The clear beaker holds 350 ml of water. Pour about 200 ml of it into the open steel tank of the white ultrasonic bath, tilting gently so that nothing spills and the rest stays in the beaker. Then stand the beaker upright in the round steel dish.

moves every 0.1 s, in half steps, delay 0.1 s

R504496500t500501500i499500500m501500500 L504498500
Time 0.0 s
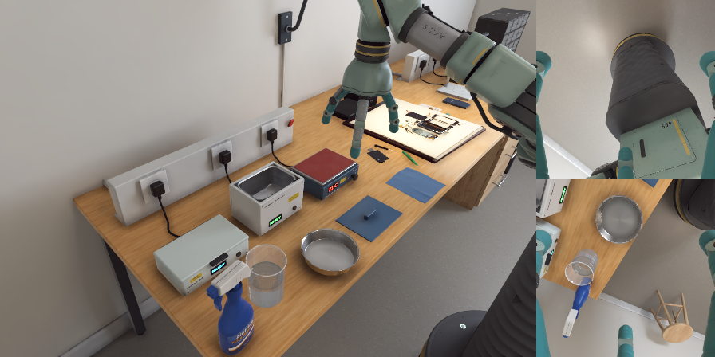C535 R549586416500600500570500428142t500418647i571541647m429541647e602552378 L631569338500600500430500572142t500582647i571459647m429459647e690534308

R497500497t500509500i492496500m508496500
R488506491499496502500t500507502i495497502m505497502
R468522478501492503500t500514504i482489505m518489505
R445536465500486504500t500502499i498498499m502498499
R425554451502480505500t500499498i501500498m499500498
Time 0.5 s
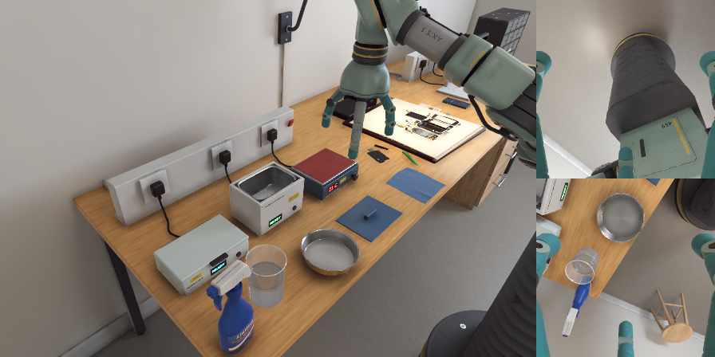C535 R546588414499600500572501430123t500430650i560534650m440534650e600555378 L631569337500600500430500572142t500582647i571459647m429459647e690534308

R411568443501474507500t500496497i505503496m495503496
R404578438501470507500t500501499i501501498m499501498
R402584437499466508500t500511502i486492502m514492502
R405590441499464508500t500503500i499500500m501500500
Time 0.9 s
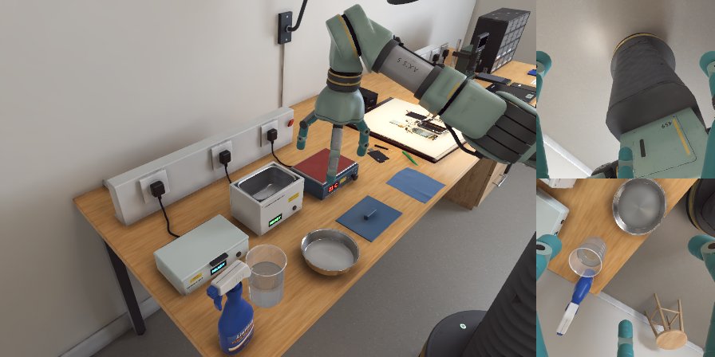C535 R531599405496600501581504441126t500428647i561535647m439535647e592567379 L631569337500600500430500572142t500582647i571459647m429459647e690534308

R411596443498464510500t500499499
R414602446498466510500
R419608448498468510500
R426608453499472508500
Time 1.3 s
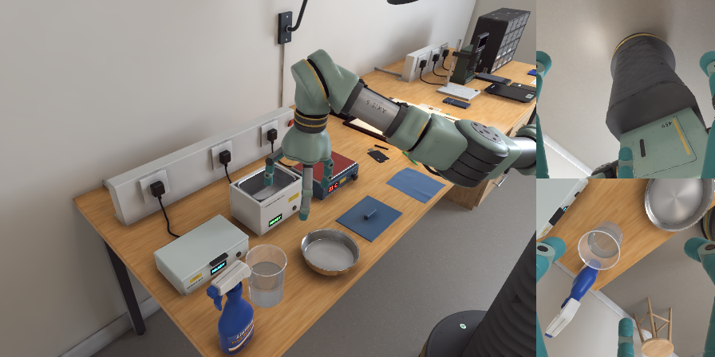C535 R515615396492600500591507458124t500430646i560535647m440535647e584581383 L631569337500600500430500572142t500582647i571459647m429459647e690534308

R435606459497476507500
R451588467497482507500
R466566478498488506500
R482538486499492504500
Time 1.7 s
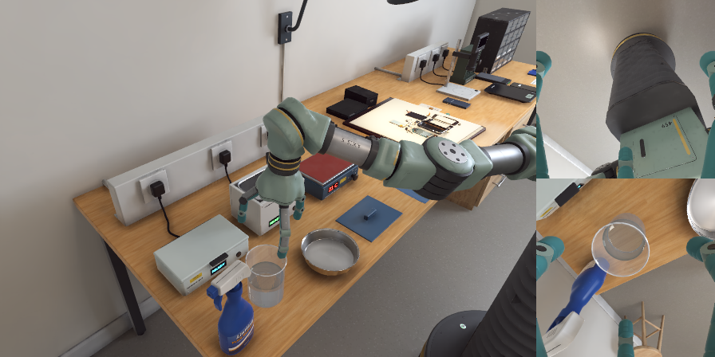C535 R504632390489599498595509470125t500429646i561535647m439535647e579590390 L630569338500600500430500572142t500582647i571459647m429459647e690534308

hold
R501504498
R504498500499500502500
hold
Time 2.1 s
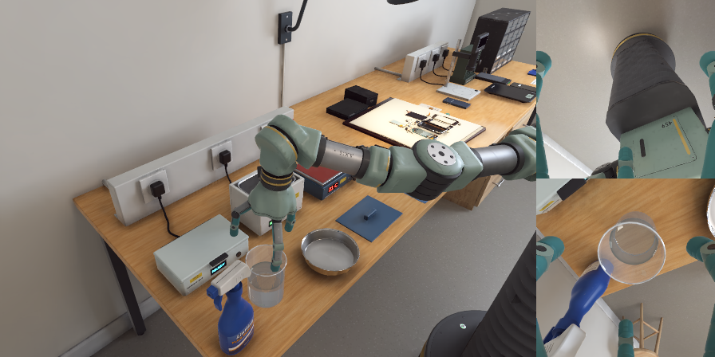C535 R502636388489599497596510473125t500429646i561535647m439535647e578591392 L631569337500600500430500572142t500582647i571459647m429459647e690534308

hold
hold
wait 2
R507496503
R512494503
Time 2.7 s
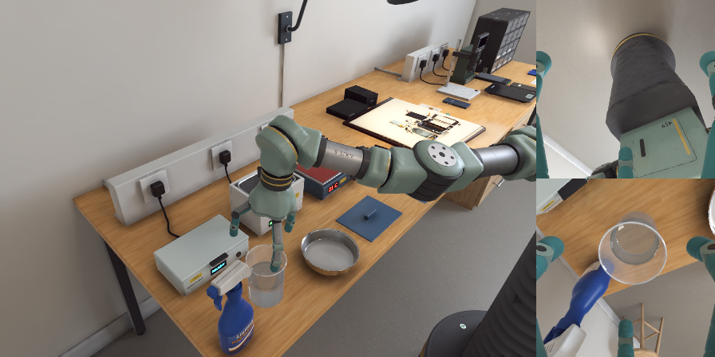C535 R502636388488599497596510473125t500429646i561535647m439535647e578591391 L631569337500600500430500572142t500582647i571459647m429459647e690534308

hold
R510494502
hold
hold
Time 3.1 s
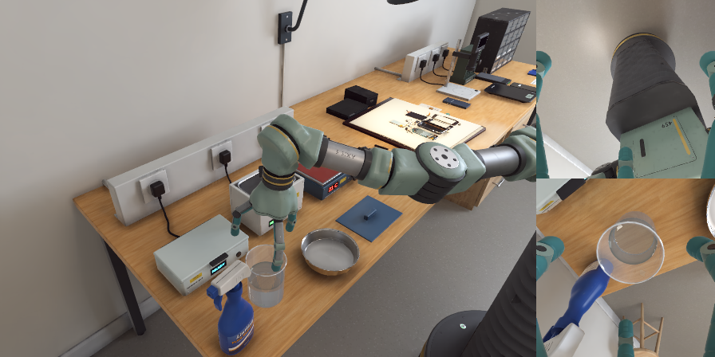C535 R503635388488599497596511473125t500429646i561535647m439535647e579592390 L631569337500600500430500572142t500582647i571459647m429459647e690534308

hold
R504506500t500506501i496498500m504498500
R504520500
R503544499t500505500i496498500m504498500
R502566501i497498500m503498500
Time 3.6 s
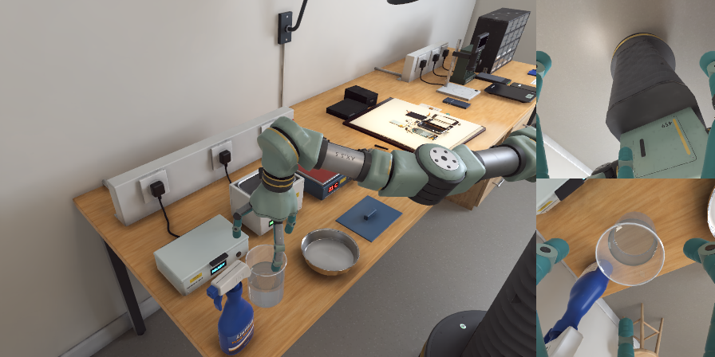C535 R503638388488599497596510473116t500435647i557534647m443534647e579594389 L631569337500600500430500572142t500582647i571459647m429459647e690534308

R502580501
R504586501t500499500i497498500m503498500
R504580500t500507501i488493501m512493501
R506572500t500501500i497498500m503498500
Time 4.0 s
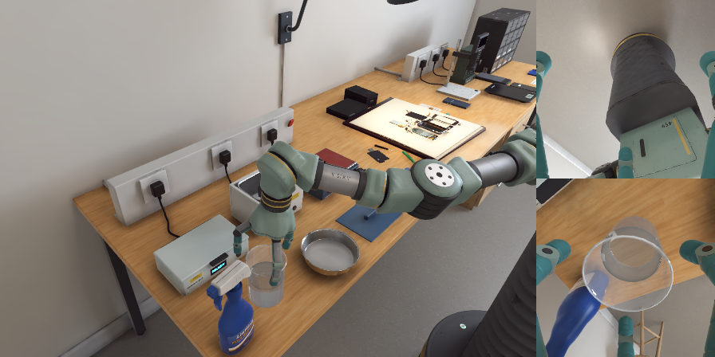C535 R502652388488599497596510473108t500436647i553531647m447531647e579602388 L631569337500600500430500572142t500582647i571459647m429459647e690534308

R506556500i502501500m498501500
R506542500
R504524500
hold
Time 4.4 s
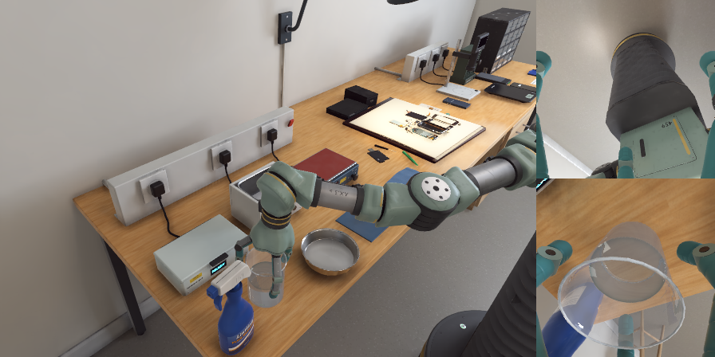C535 R502661388488599497596510473110t500436647i554531647m446531647e580608387 L631569337500600500430500572142t500582647i571459647m429459647e690534308

hold
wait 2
Rt500506500i497498500m503498500
hold
Ri497498500m503498500
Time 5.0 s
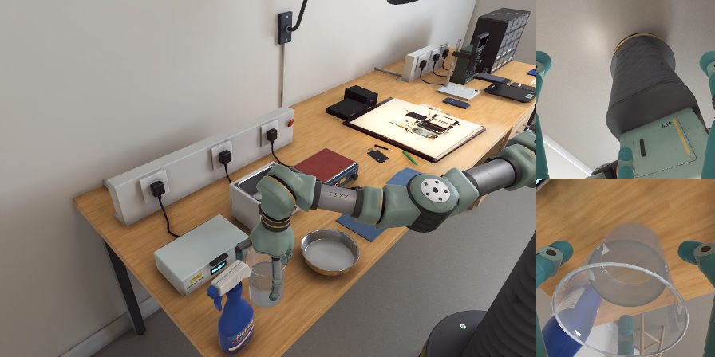C535 R502661388488599497596511473105t500441647i553531647m447531647e580608387 L631569337500600500430500572142t500582647i571459647m429459647e690534308

Rt500502500i496498500m503498500
Rt500501500m503498500
Rt500501500i496498500m504498500
Rt500502500i496498500m504498500
Rt500503500i496498500m504498500
Rt500503500i496498500m504498500
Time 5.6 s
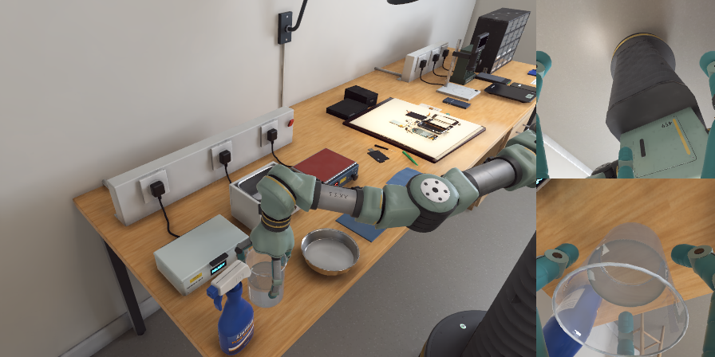C535 R502661388488599497596511473095t500443647i547528647m453528647e580608387 L631569337500600500430500572142t500582647i571459647m429459647e690534308

Rt500503500i496497500m504498500
Rt500503500i496497500m504497500
Rt500503500i496497500m504497500
Rt500504500i500500499m504497500
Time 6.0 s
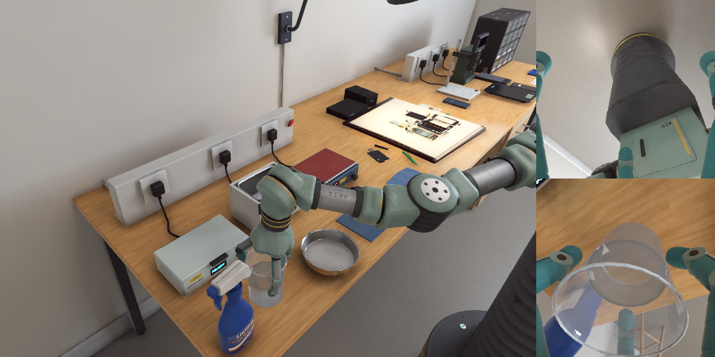C535 R502661388488599497596510473086t500448647i543525647m457525647e580608387 L631569337500600500430500572142t500582647i571459647m429459647e690534308

Rt500505500m500500499
Rt500505500
Rt500505500m499501500
R506496502t500507499i489494499m511493499
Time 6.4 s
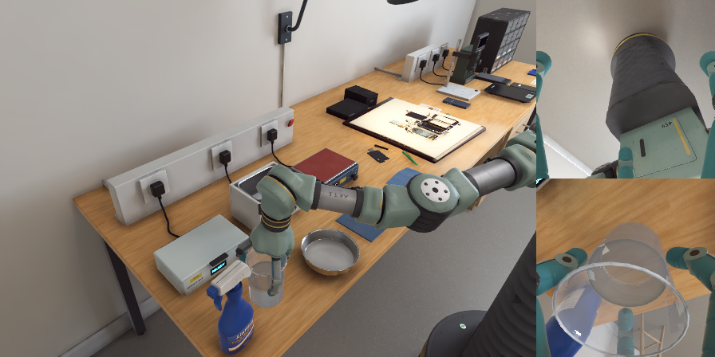C535 R502661388488599497596511473084t500452647i544526646m457525646e580608387 L631569337500600500430500572142t500582647i571459647m429459647e690534308

Rt500515497i478487496m523487495
Rt500523495i469482492m531482491
Ri471483492
hold
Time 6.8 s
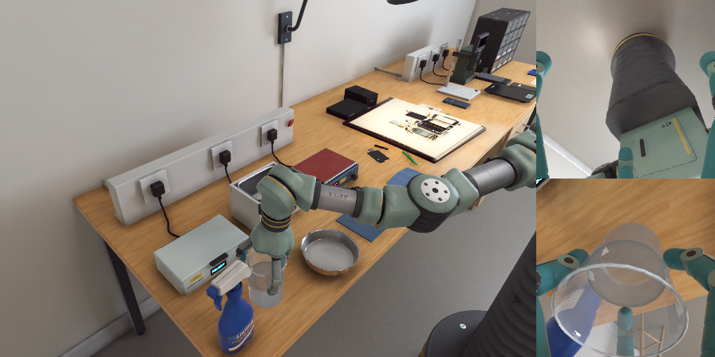C535 R502662388488599497596510473079t500453646i541523646m458523646e580608387 L631569337500600500430500572142t500582647i571459647m429459647e690534308

Rm530484491
hold
hold
R504486501
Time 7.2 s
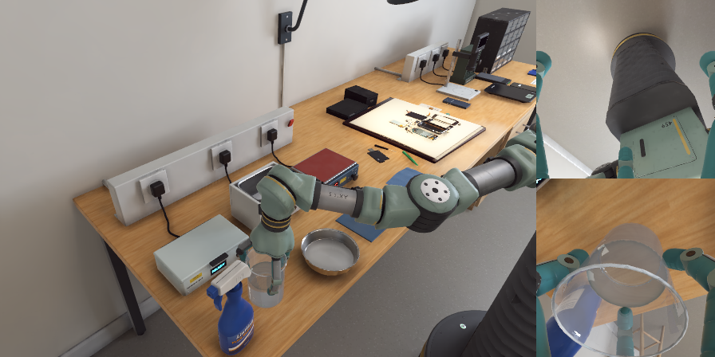C535 R502662388488599497596510473079t500453646i541523646m458523646e580608387 L631569337500600500430500572142t500582647i571459647m429459647e690534308

R504476501
R504452501
R506428502500498500500
R506400507500490500500
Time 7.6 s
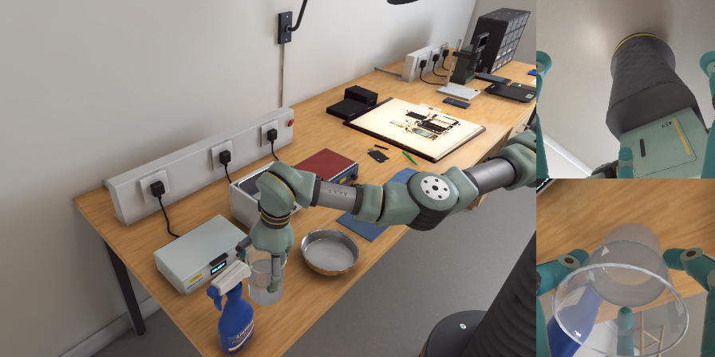C535 R502657389488599497596510473079t500453646i541523646m458524646e580605388 L630569338500600500430500572142t500582647i571459647m429459647e690534308

R506384513500480500500
R500374528499468502500
R496376543499458502500
R492388564501454503500
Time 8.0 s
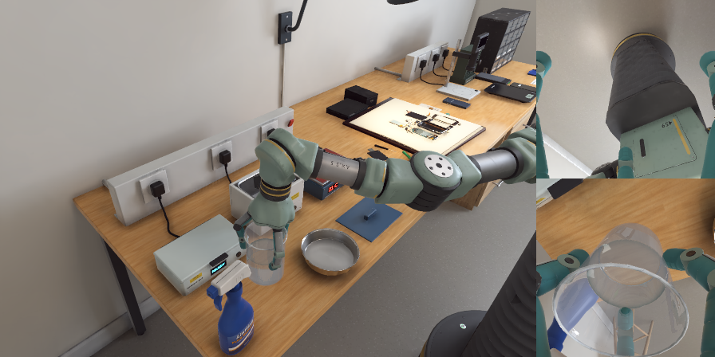C535 R501638392489599495599511487079t500453646i541523646m458524646e578593392 L631569337500600500430500572142t500582647i571459647m429459647e690534308

R491404576500452504500
R491426582499454513500
R491444582497454518500
R491462581496458526500
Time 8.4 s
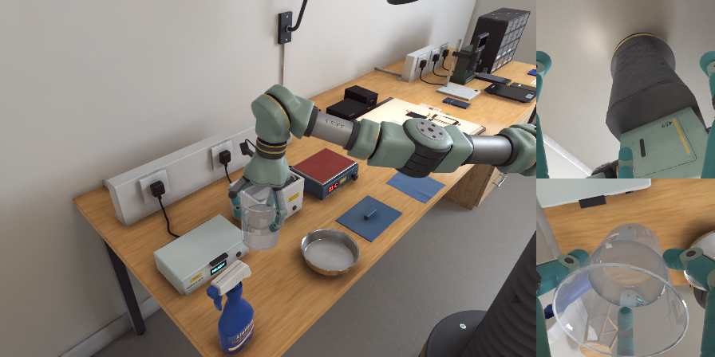C535 R499626404485599492598516513079t500453646i541523646m458524646e576584401 L630569338500600500430500572142t500582647i571459647m429459647e690534308

R491472581494460530500
R491482581491462533500
R491486581489464532500
R491492581487464533500
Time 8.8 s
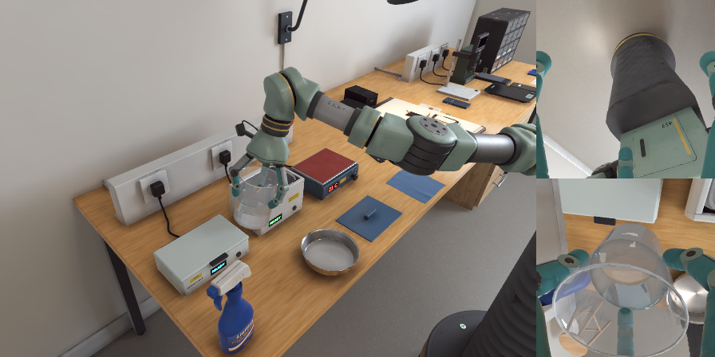C535 R496623417472594483588533533079t500453646i541524646m458524646e576583400 L631569337500600500430500572142t500582647i571459647m429459647e690534308

R489494582487464533500
R487494587485464533500
R485494591484464530500
R486494595480466529500
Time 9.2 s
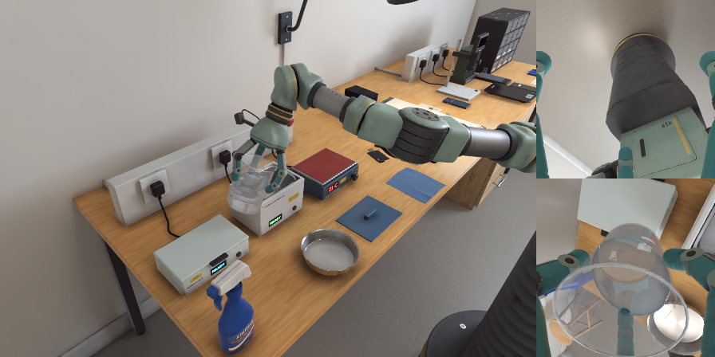C535 R493623430461586468573550546079t500454646i541524646m459524646e574580410 L631569337500600500430500572142t500582647i571459647m429459647e690534308

R486494594480468529500
R487494585481474525500
R491494572483480521500
R494494553487486516500
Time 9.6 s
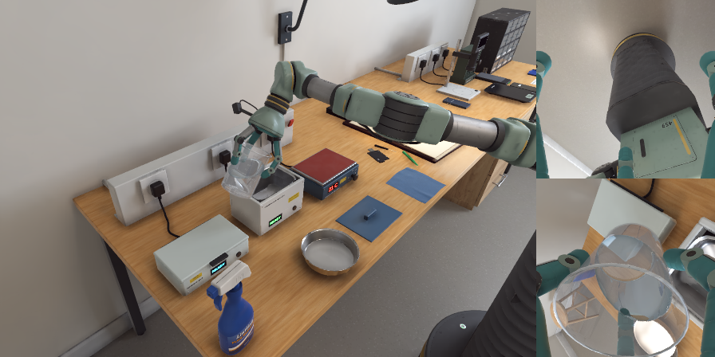C535 R490623444456576453557565551079t500454646i541524646m459524646e573581429 L631569338500600500430500572142t500582647i571459647m429459647e690534307

R497494535489492511500
R501494520
hold
R506492502499500502500
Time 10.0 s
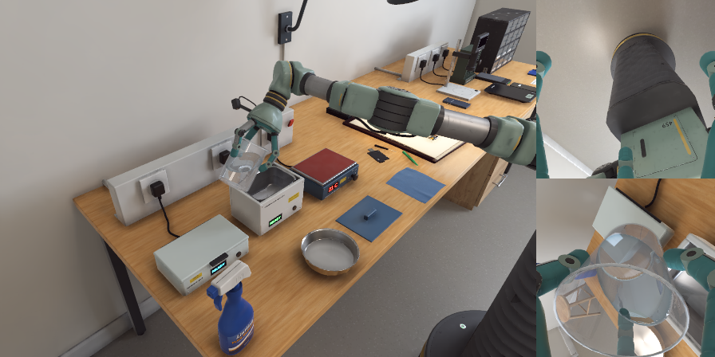C535 R489623449454572448552569550079t500454646i541524646m459524646e573582438 L631569337500600500430500572142t500582647i571459647m429459647e690534307

hold
hold
hold
hold
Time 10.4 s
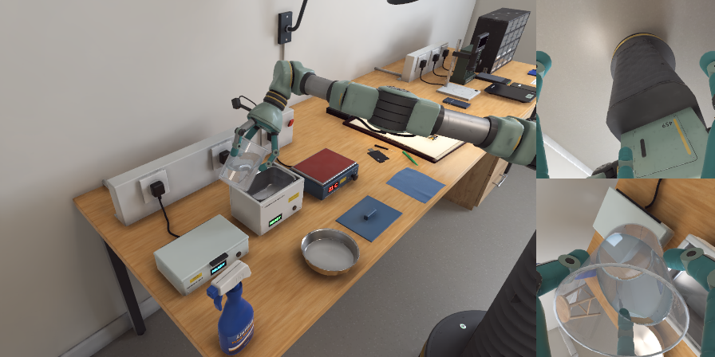C535 R489622449454572448552569550079t500454646i541524646m459524646e573582437 L631569337500600500430500572142t500582647i571459647m429459647e690534307

hold
R505494498
hold
hold
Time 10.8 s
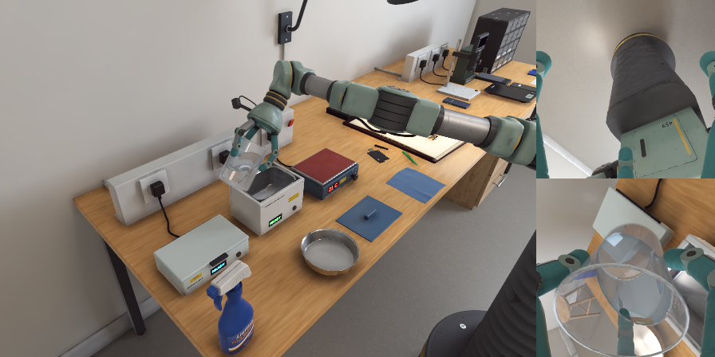C535 R489622449454572448552569550079t500454646i541524646m459524646e573582437 L631569338500600500430500572142t500582647i571459647m429459647e690534307

hold
hold
R506502500496498505500
R506508500491498507500
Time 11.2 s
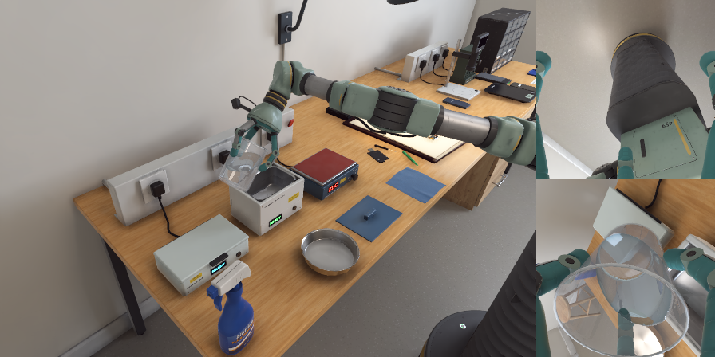C535 R489623449454572448552570550079t500454646i541524646m459524646e573582437 L631569338500600500430500572142t500582647i571459647m429459647e690534307

R506518500486500514500
R506520500483500517500
R506522500481500520500t500524494i469482491m532482490
R508520501479500520500
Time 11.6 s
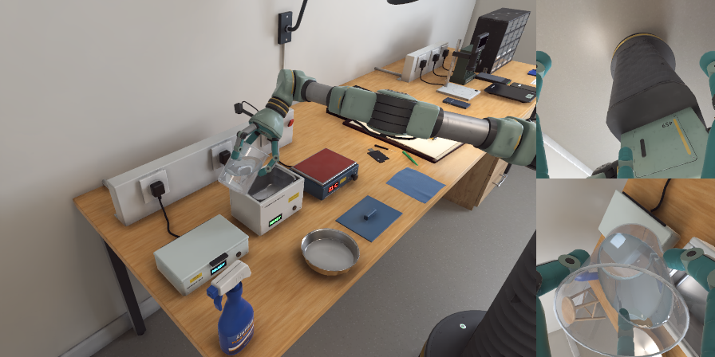C535 R489626448449563442545578544079t500454646i541524646m459524646e573584436 L631569338500600500430500572142t500582647i571459647m429459647e690534307

R509518504478500522500
R509514504478500522500
R509510504481500520500
R507508503484500517500
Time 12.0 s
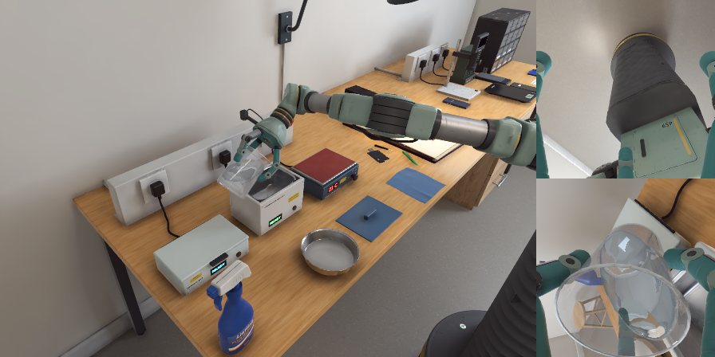C535 R489630449442550435536587534079t500455646i542524646m459525646e572586437 L631569338500600500430500572142t500582647i571459647m429459647e690534307

R507504503486500514500
R506502502489500511500
R506500502493500508500
R506498500493500506500
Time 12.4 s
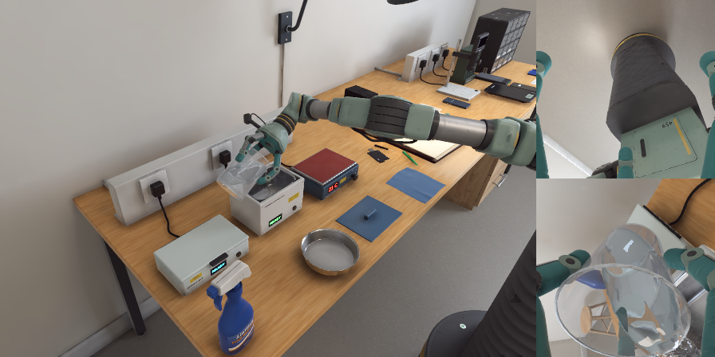C535 R489631449439541433530591529079t500455646i542524646m459525646e572588439 L631569338500600500430500572142t500582647i571459647m429459647e690534307

R506498500493500506500
R506498500493500506500
R506498500493500508500
R507498503
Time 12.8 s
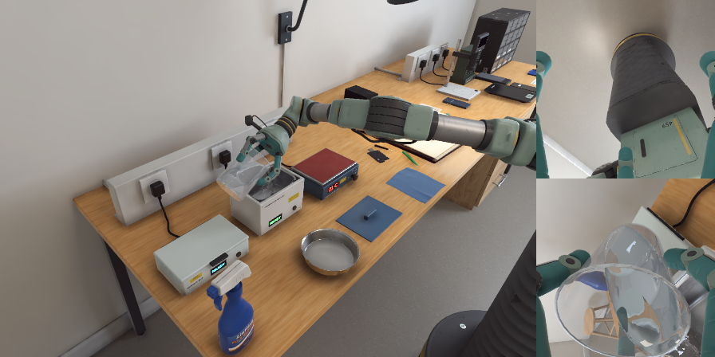C535 R490632449438537431527593525079t500455646i542524646m459525646e572589440 L631569337500600500430500572142t500582647i571459647m429459647e690534307

R507498503493500506500
R507498503493500506500
R506498500493500508500
R506498500494500509500
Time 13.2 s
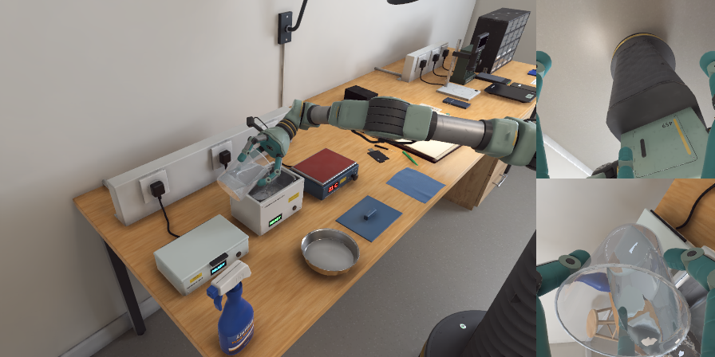C535 R490632450436533430524595522079t500455646i542524646m459525646e572590441 L631569337500600500430500572142t500582647i571459647m429459647e690534307

R506498500494500509500
R506496502493500506500
R506496502493500506500
R506496500493500506500
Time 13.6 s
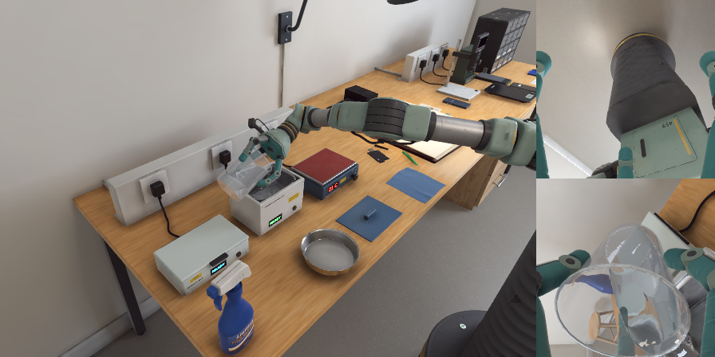C535 R490632450435528429520596519079t500455646i542524646m459525646e572591442 L631569337500600500430500572142t500582647i571459647m429459647e690534307

R506498500493500506500
R506498502495500507500
R506498502494500509500
R506498502493500508500
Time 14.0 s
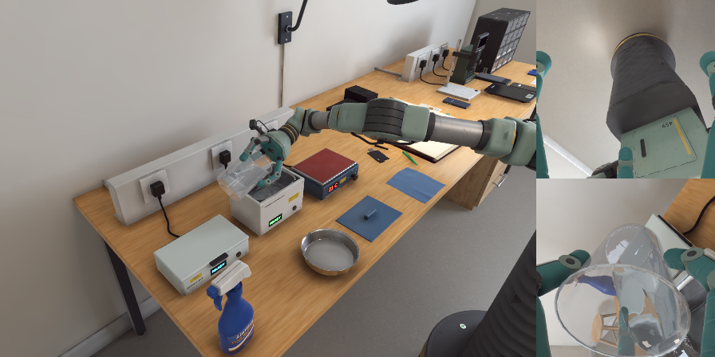C535 R490633450434523428517597516079t500455646i542524646m459525646e572592443 L631569337500600500430500572142t500582647i571459647m429459647e690534307

R508498501493500506500
R508498501493500506500
R508498501493500506500
R506498502495500507500
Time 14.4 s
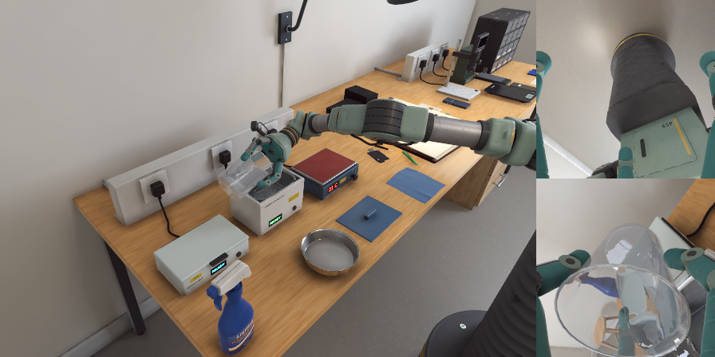C535 R491633450434518428514598512079t500455646i542524646m459525646e573593445 L631569337500600500430500572142t500582647i571459647m429459647e690534307

R506496502495500507500
R506496502495500507500
R504492500500500500500
R501490496508500490500
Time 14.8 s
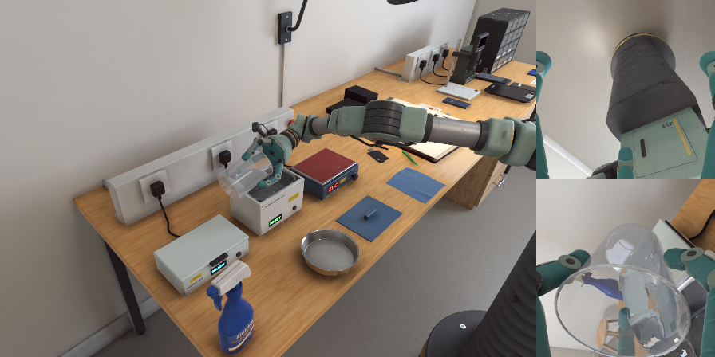C535 R491633451433515427511599510079t500455646i542524646m459525646e573594446 L631569338500600500430500572142t500582647i571459647m429459647e690534307

R499484491519500480500
R497480490528500473500
R497474490532500470500
R497472492532500468500
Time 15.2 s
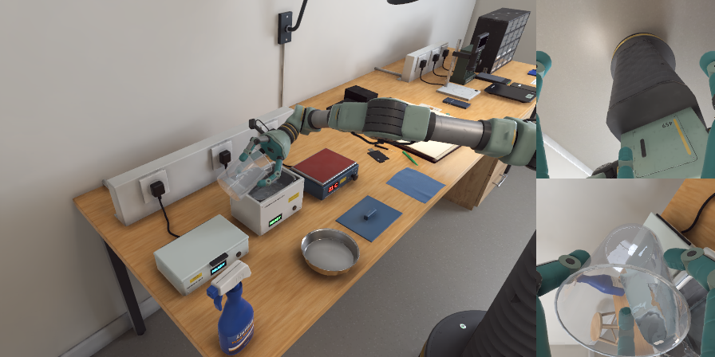C535 R490632449437533430524594523079t500455646i542524646m459525646e572590441 L631569337500600500430500572142t500582647i571459647m429459647e690534307

R498468495532500468500
R498466495532500468500
R500460496534500468500
R500456496532500468500
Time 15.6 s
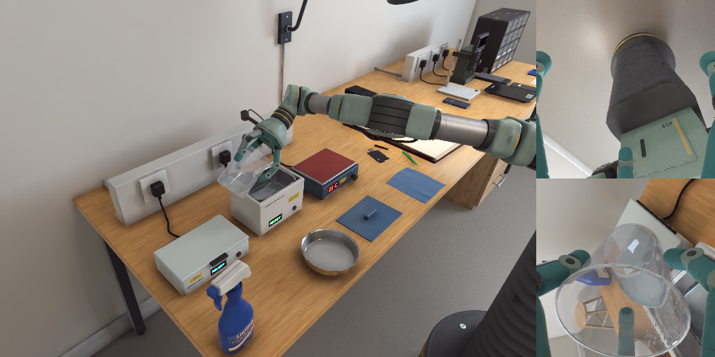C535 R489628449445556438541582539079t500455646i542524646m459525646e572585437 L631569338500600500430500572142t500582647i571459647m429459647e690534307

R501458496527500474500
R503464497521500480500
R504476500
hold
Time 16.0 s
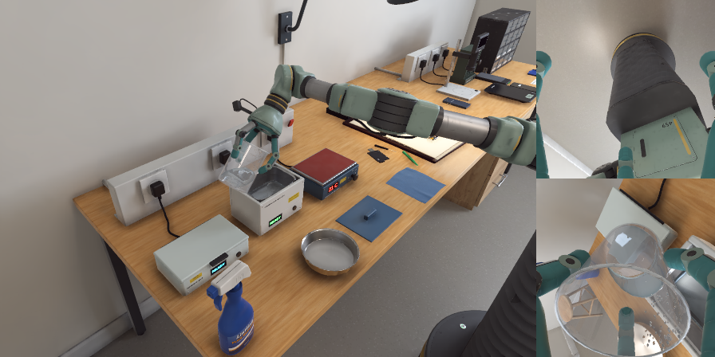C535 R489623449454571447551570550079t500454646i542524646m459525646e573583438 L631569337500600500430500572142t500582647i571459647m429459647e690534307

hold
hold
hold
hold
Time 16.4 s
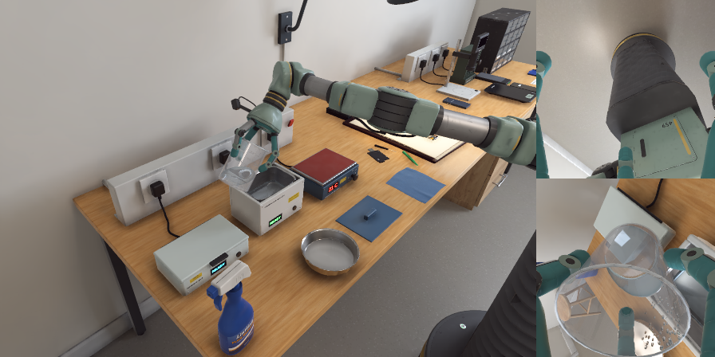C535 R489623449454571447551570550079t500454646i542524646m459525646e573583438 L631569338500600500430500572142t500582647i571459647m429459647e690534307

hold
R504494500500500500500
R507494499501502498500
R512494496503502497500
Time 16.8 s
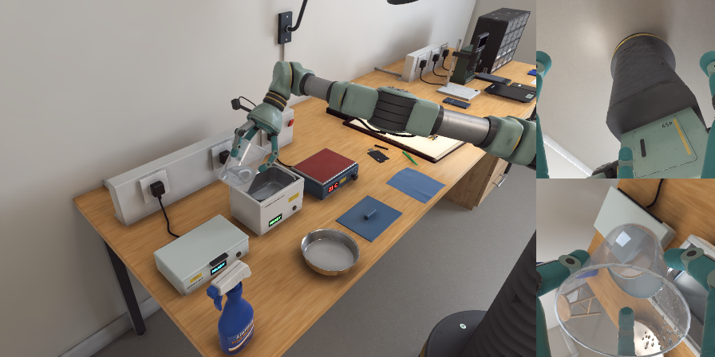C535 R489623449454572447552570550079t500454646i542524646m459525646e573583438 L631569337500600500430500572142t500582647i571459647m429459647e690534307

R522494489507502494500
R534492479510500491500
R549492470514500486500
R563492461519500480500
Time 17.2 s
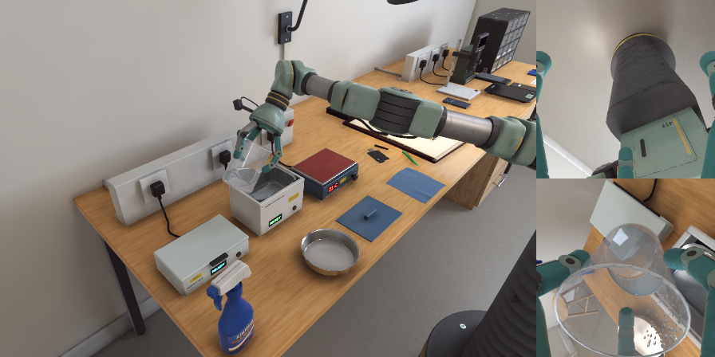C535 R493623446457576451555565553079t500454646i542524646m459525646e573580430 L631569338500600500430500572142t500582647i571459647m429459647e690534307

R575492452525500475500
R586492446529500471500
R592492442532500470500
R589492443532500468500
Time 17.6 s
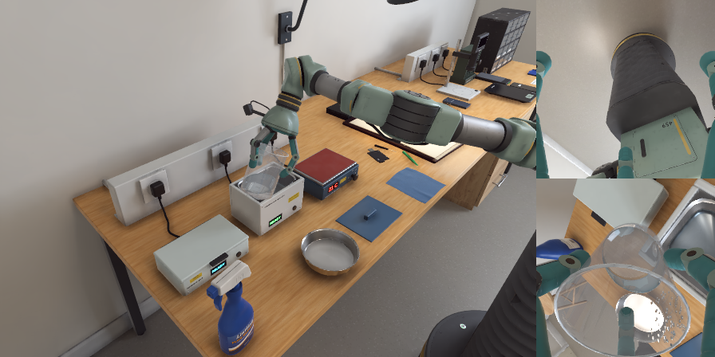C535 R505623438469588463564548561079t500454646i542524646m459525646e575575412 L631569337500600500430500572142t500582647i571459647m429459647e690534307

R584494445533500466500
R584496445534500464500
R589500443531500465500
R600508439526500472500
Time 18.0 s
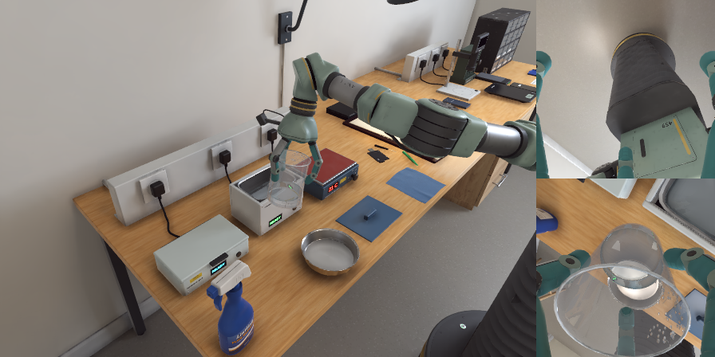C535 R519623429487597480571523567079t500454646i542524646m459525646e580574396 L631569338500600500430500572142t500582647i571459647m429459647e690534308

R605520436519500480500e548520390
R607538437512500487500
R598556442
R581578453
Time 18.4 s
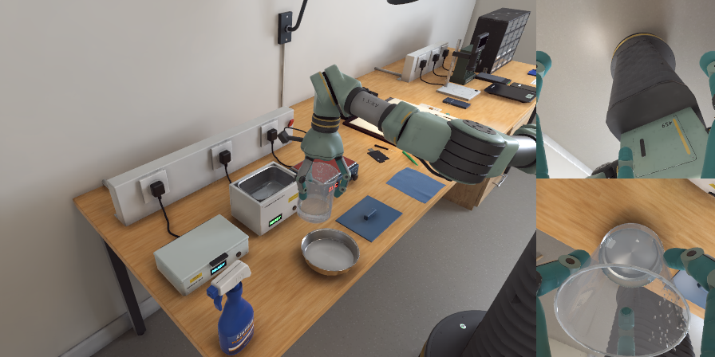C535 R536629419496599488572511568079t500454646i542524646m459525646e589577378 L631569337500600500430500572142t500582647i571459647m429459647e690534308

R561588466
R540586480
R524572488
R513552494
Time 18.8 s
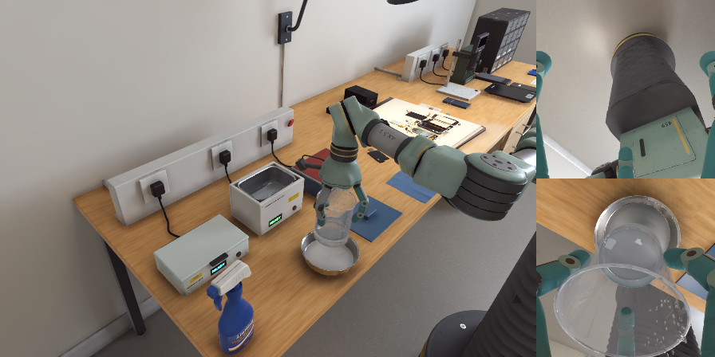C535 R543643415496599489572510568079t500454646i542524646m459525646e592587369 L631569337500600500430500572142t500582647i571459647m429459647e690534308

R508532497
hold
hold
hold
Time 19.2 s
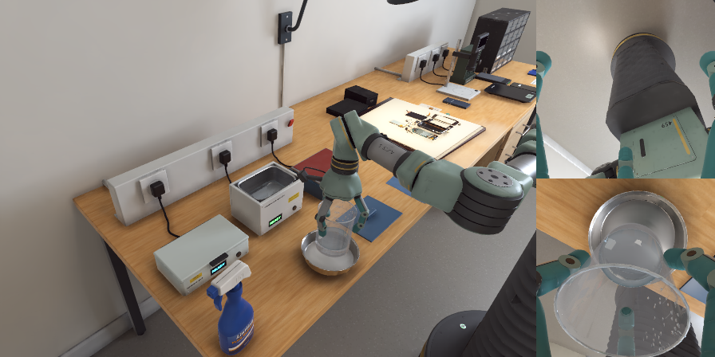C535 R544648414497599488572510568079t500454646i542524646m459525646e592591368 L631569337500600500430500572142t500582647i571459647m429459647e690534308

hold
hold
hold
R501496503
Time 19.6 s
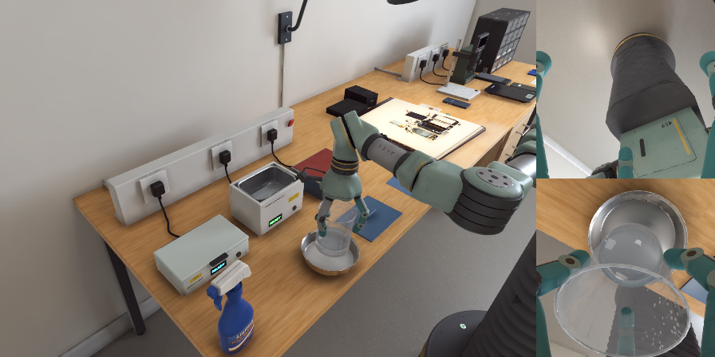C535 R544648414497599489572510568079t500454646i542524646m459525646e592591368 L631569337500600500430500572142t500582647i571459647m429459647e690534308

hold
hold
hold
hold
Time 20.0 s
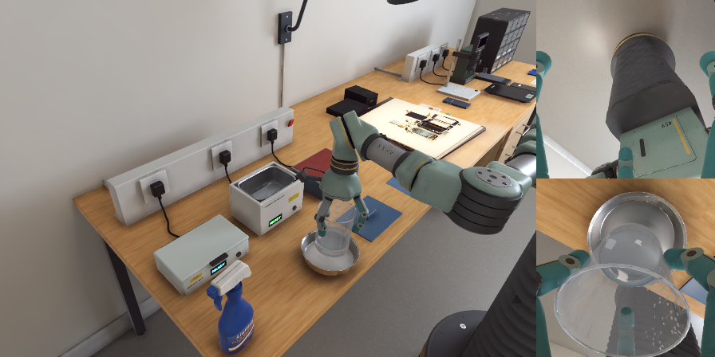C535 R544648414497599489572510568079t500454646i542524646m459525646e592591369 L631569337500600500430500572142t500582647i571459647m429459647e690534308

hold
R502500501500498500500
R504506501
R504510501
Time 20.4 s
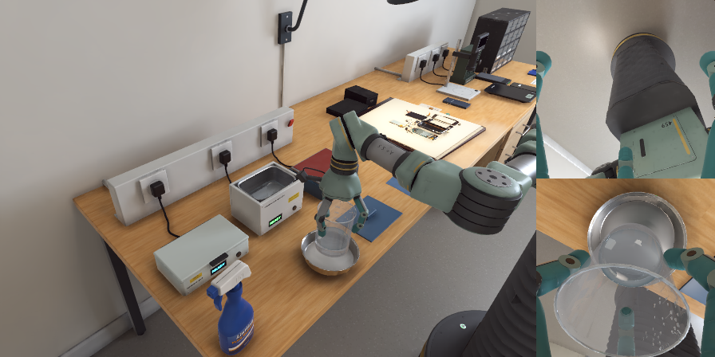C535 R544648414497599488572510569079t500454646i542524646m459525646e592591369 L631569337500600500430500572142t500582647i571459647m429459647e690534308

R504510501
R504510500
R504510500
R504510500
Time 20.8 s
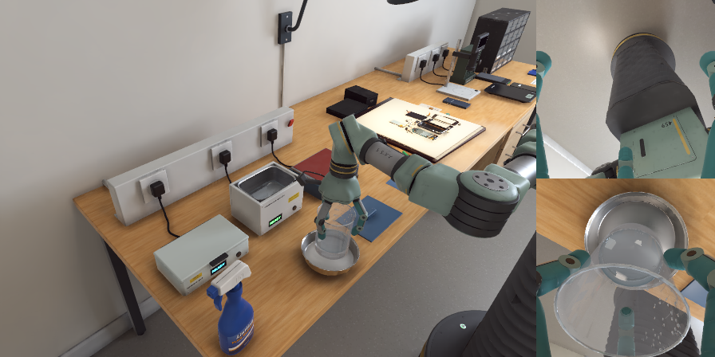C535 R544651415497599488572510569079t500454646i542524646m459525646e592593369 L631569337500600500430500572142t500582647i571459647m429459647e690534308

R502510501
R502510501
R502510501
R503510499
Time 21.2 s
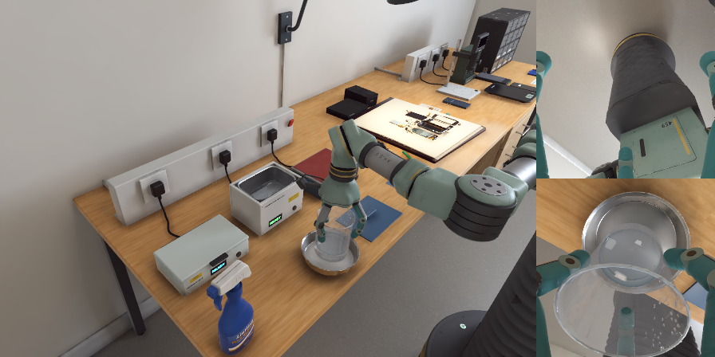C535 R544653415497599489572510569079t500454646i542524646m459525646e592595369 L631569337500600500430500572142t500582647i571459647m429459647e690534308

R504510500
R504510500
R504510501
R502510501
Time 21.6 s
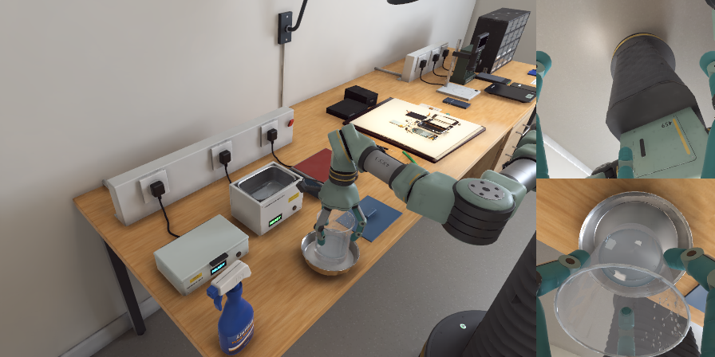C535 R544656415497599489572510569079t500454646i542524646m459525646e592597368 L631569337500600500430500572142t500582647i571459647m429459647e690534308

R502510501
R503510499
R503510499
R503510499
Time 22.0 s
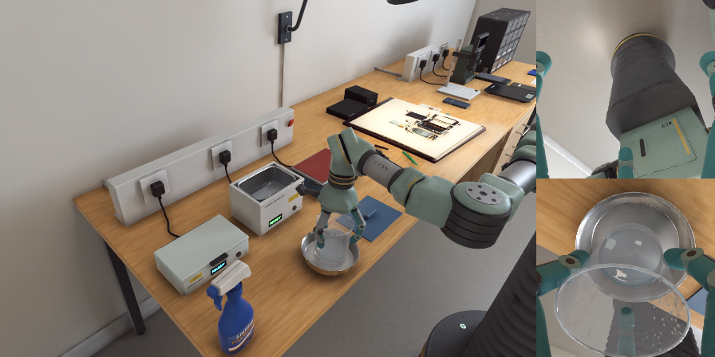C535 R544658415497599489572510569079t500454646i542524646m459525646e592599368 L631569337500600500430500572142t500582647i571459647m429459647e690534308

R504494501
hold
R502494501
hold
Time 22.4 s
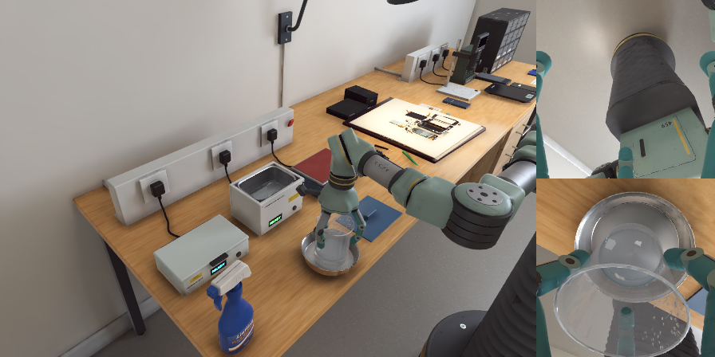C535 R544658415497599489572510569079t500454646i542524646m459525646e592599368 L631569337500600500430500572142t500582647i571459647m429459647e690534308

hold
hold
hold
R502498501t500513498i482490497m518489497
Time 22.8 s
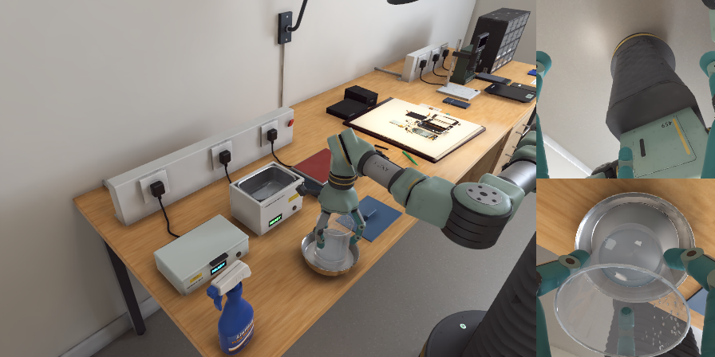C535 R544658415497599489572510569079t500454646i542524646m459525646e592599368 L631569337500600500430500572142t500582647i571459647m429459647e690534308

Rt500501500i498499500m502499500
Rt500499500i501501500m499501500
Rt500498500i502501500m498502500
Rt500497500i503502500m498502500
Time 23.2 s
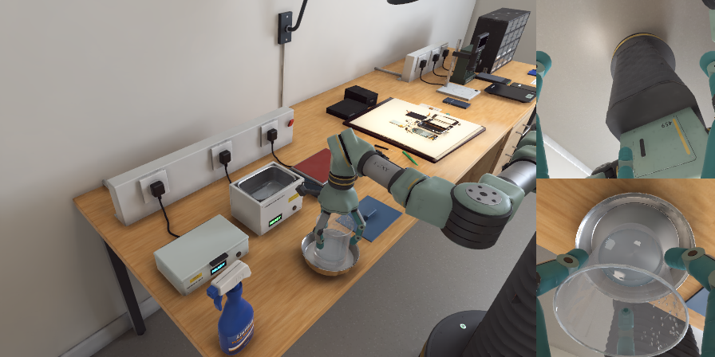C535 R544658415497599489572510569084t500452646i543525646m457526646e592599368 L631569337500600500430500572142t500582647i571459647m429459647e690534308

Rt500493500i506503500m495503500
R504496500t500484500i513507500m488507500
Rt500480500i516509500m484509500
Ri512507500
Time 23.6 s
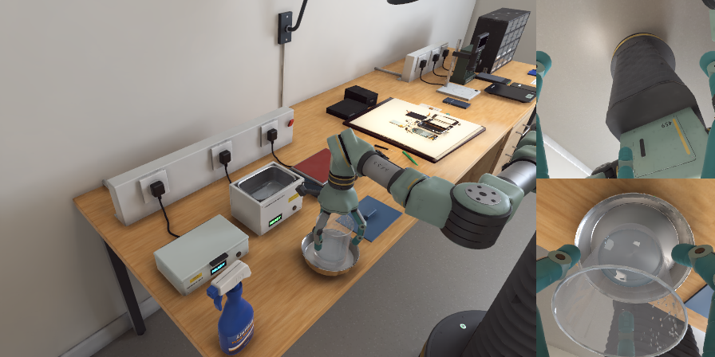C535 R544658415497599489572510569110t500437647i555531647m446532647e592599368 L631569338500600500430500572142t500582647i571459647m429459647e690534308

Rm493503500
R502496501
hold
hold
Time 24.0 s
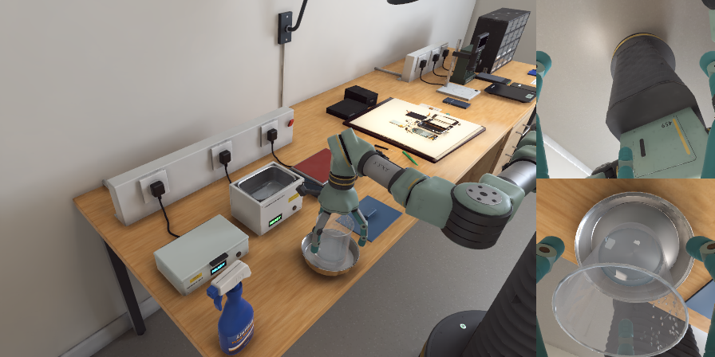C535 R544658415497599489572510569125t500429647i561535647m439535647e592599368 L631569337500600500430500572142t500582647i571459647m429459647e690534308

hold
R503492499
R503484499
R503466499
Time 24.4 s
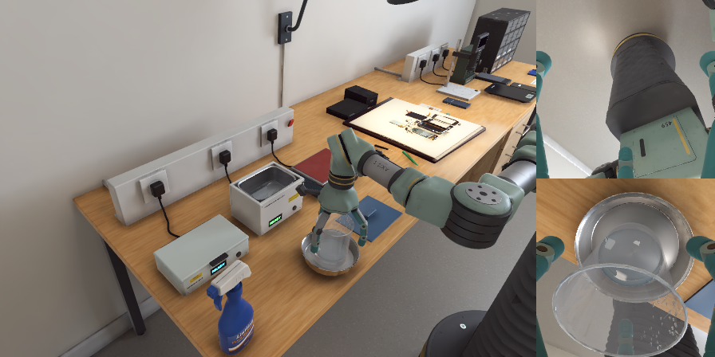C535 R544657415497599488572510569125t500429647i561535647m439535647e592599368 L631569337500600500430500572142t500582647i571459647m429459647e690534308

R504444501
R504418501
R504396500
R503380499
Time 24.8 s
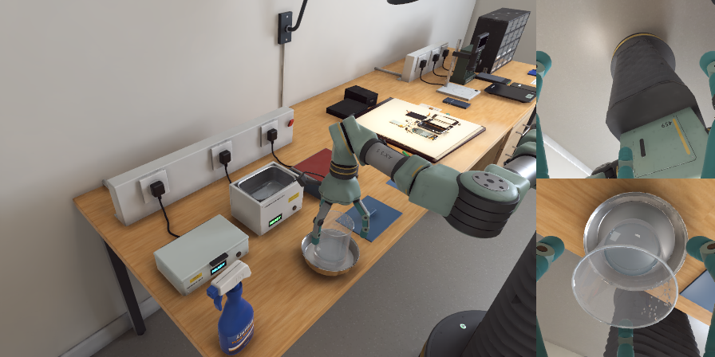C535 R544647415497599488572510569125t500429647i561535647m439535647e592589369 L631569337500600500430500572142t500582647i571459647m429459647e690534308

R504372500
R504374501
R504386501
R504406501
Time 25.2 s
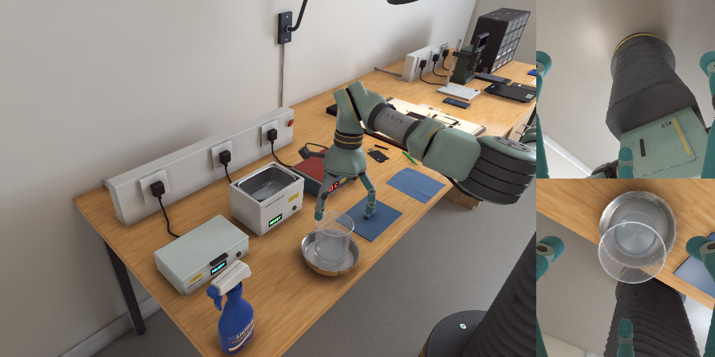C535 R544627414497599488572510569125t500429646i561535647m439535647e595573371 L631569337500600500430500572142t500582647i571459647m429459647e690534308

R502430501
R503454499
hold
hold
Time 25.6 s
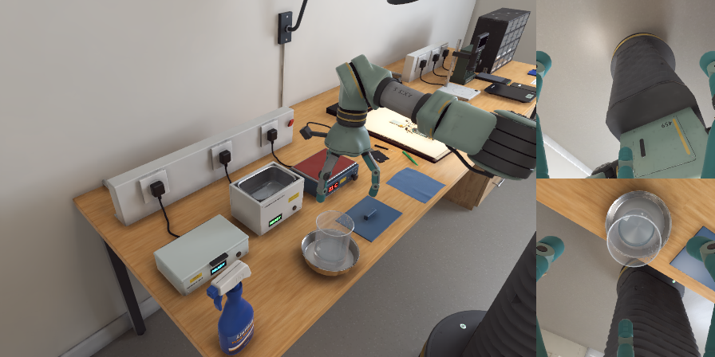C535 R544618415497599488572510569125t500429646i561535647m439535647e596566373 L631569337500600500430500572142t500582647i571459647m429459647e690534308

hold
hold
hold
hold
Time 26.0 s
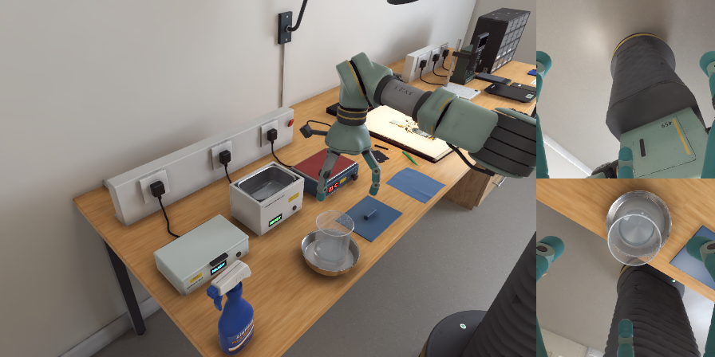C535 R544618414497599489572510569125t500429646i561535647m439535647e597566373 L631569337500600500430500572142t500582647i571459647m429459647e690534308

hold
hold
hold
hold
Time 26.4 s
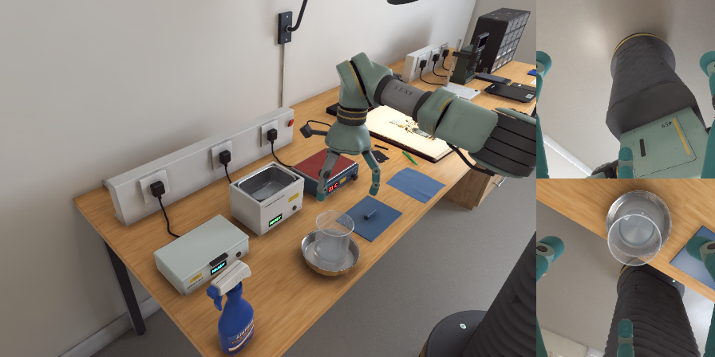C535 R544618414497599488572510569125t500429646i561535647m439535647e597566373 L631569337500600500430500572142t500582647i571459647m429459647e690534308

hold
hold
hold
hold
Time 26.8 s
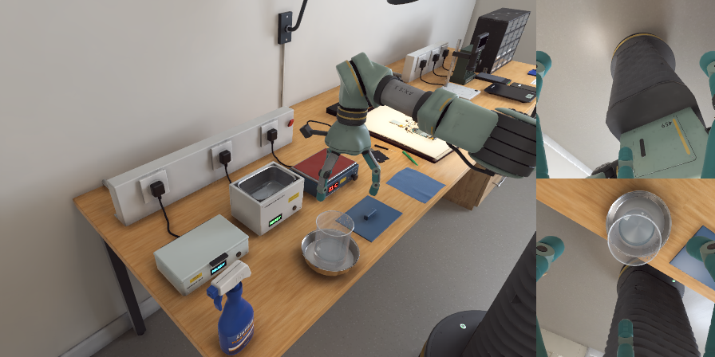C535 R544618414497599488572510569125t500429646i561535647m439535647e597566373 L631569337500600500430500572142t500582647i571459647m429459647e690534308

hold
hold
hold
hold
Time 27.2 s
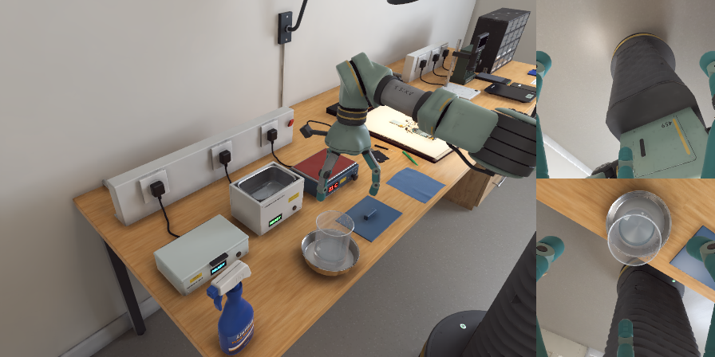C535 R544618414497599488572510569125t500429646i561535647m439535647e597566373 L631569337500600500430500572142t500582647i571459647m429459647e690534308

done
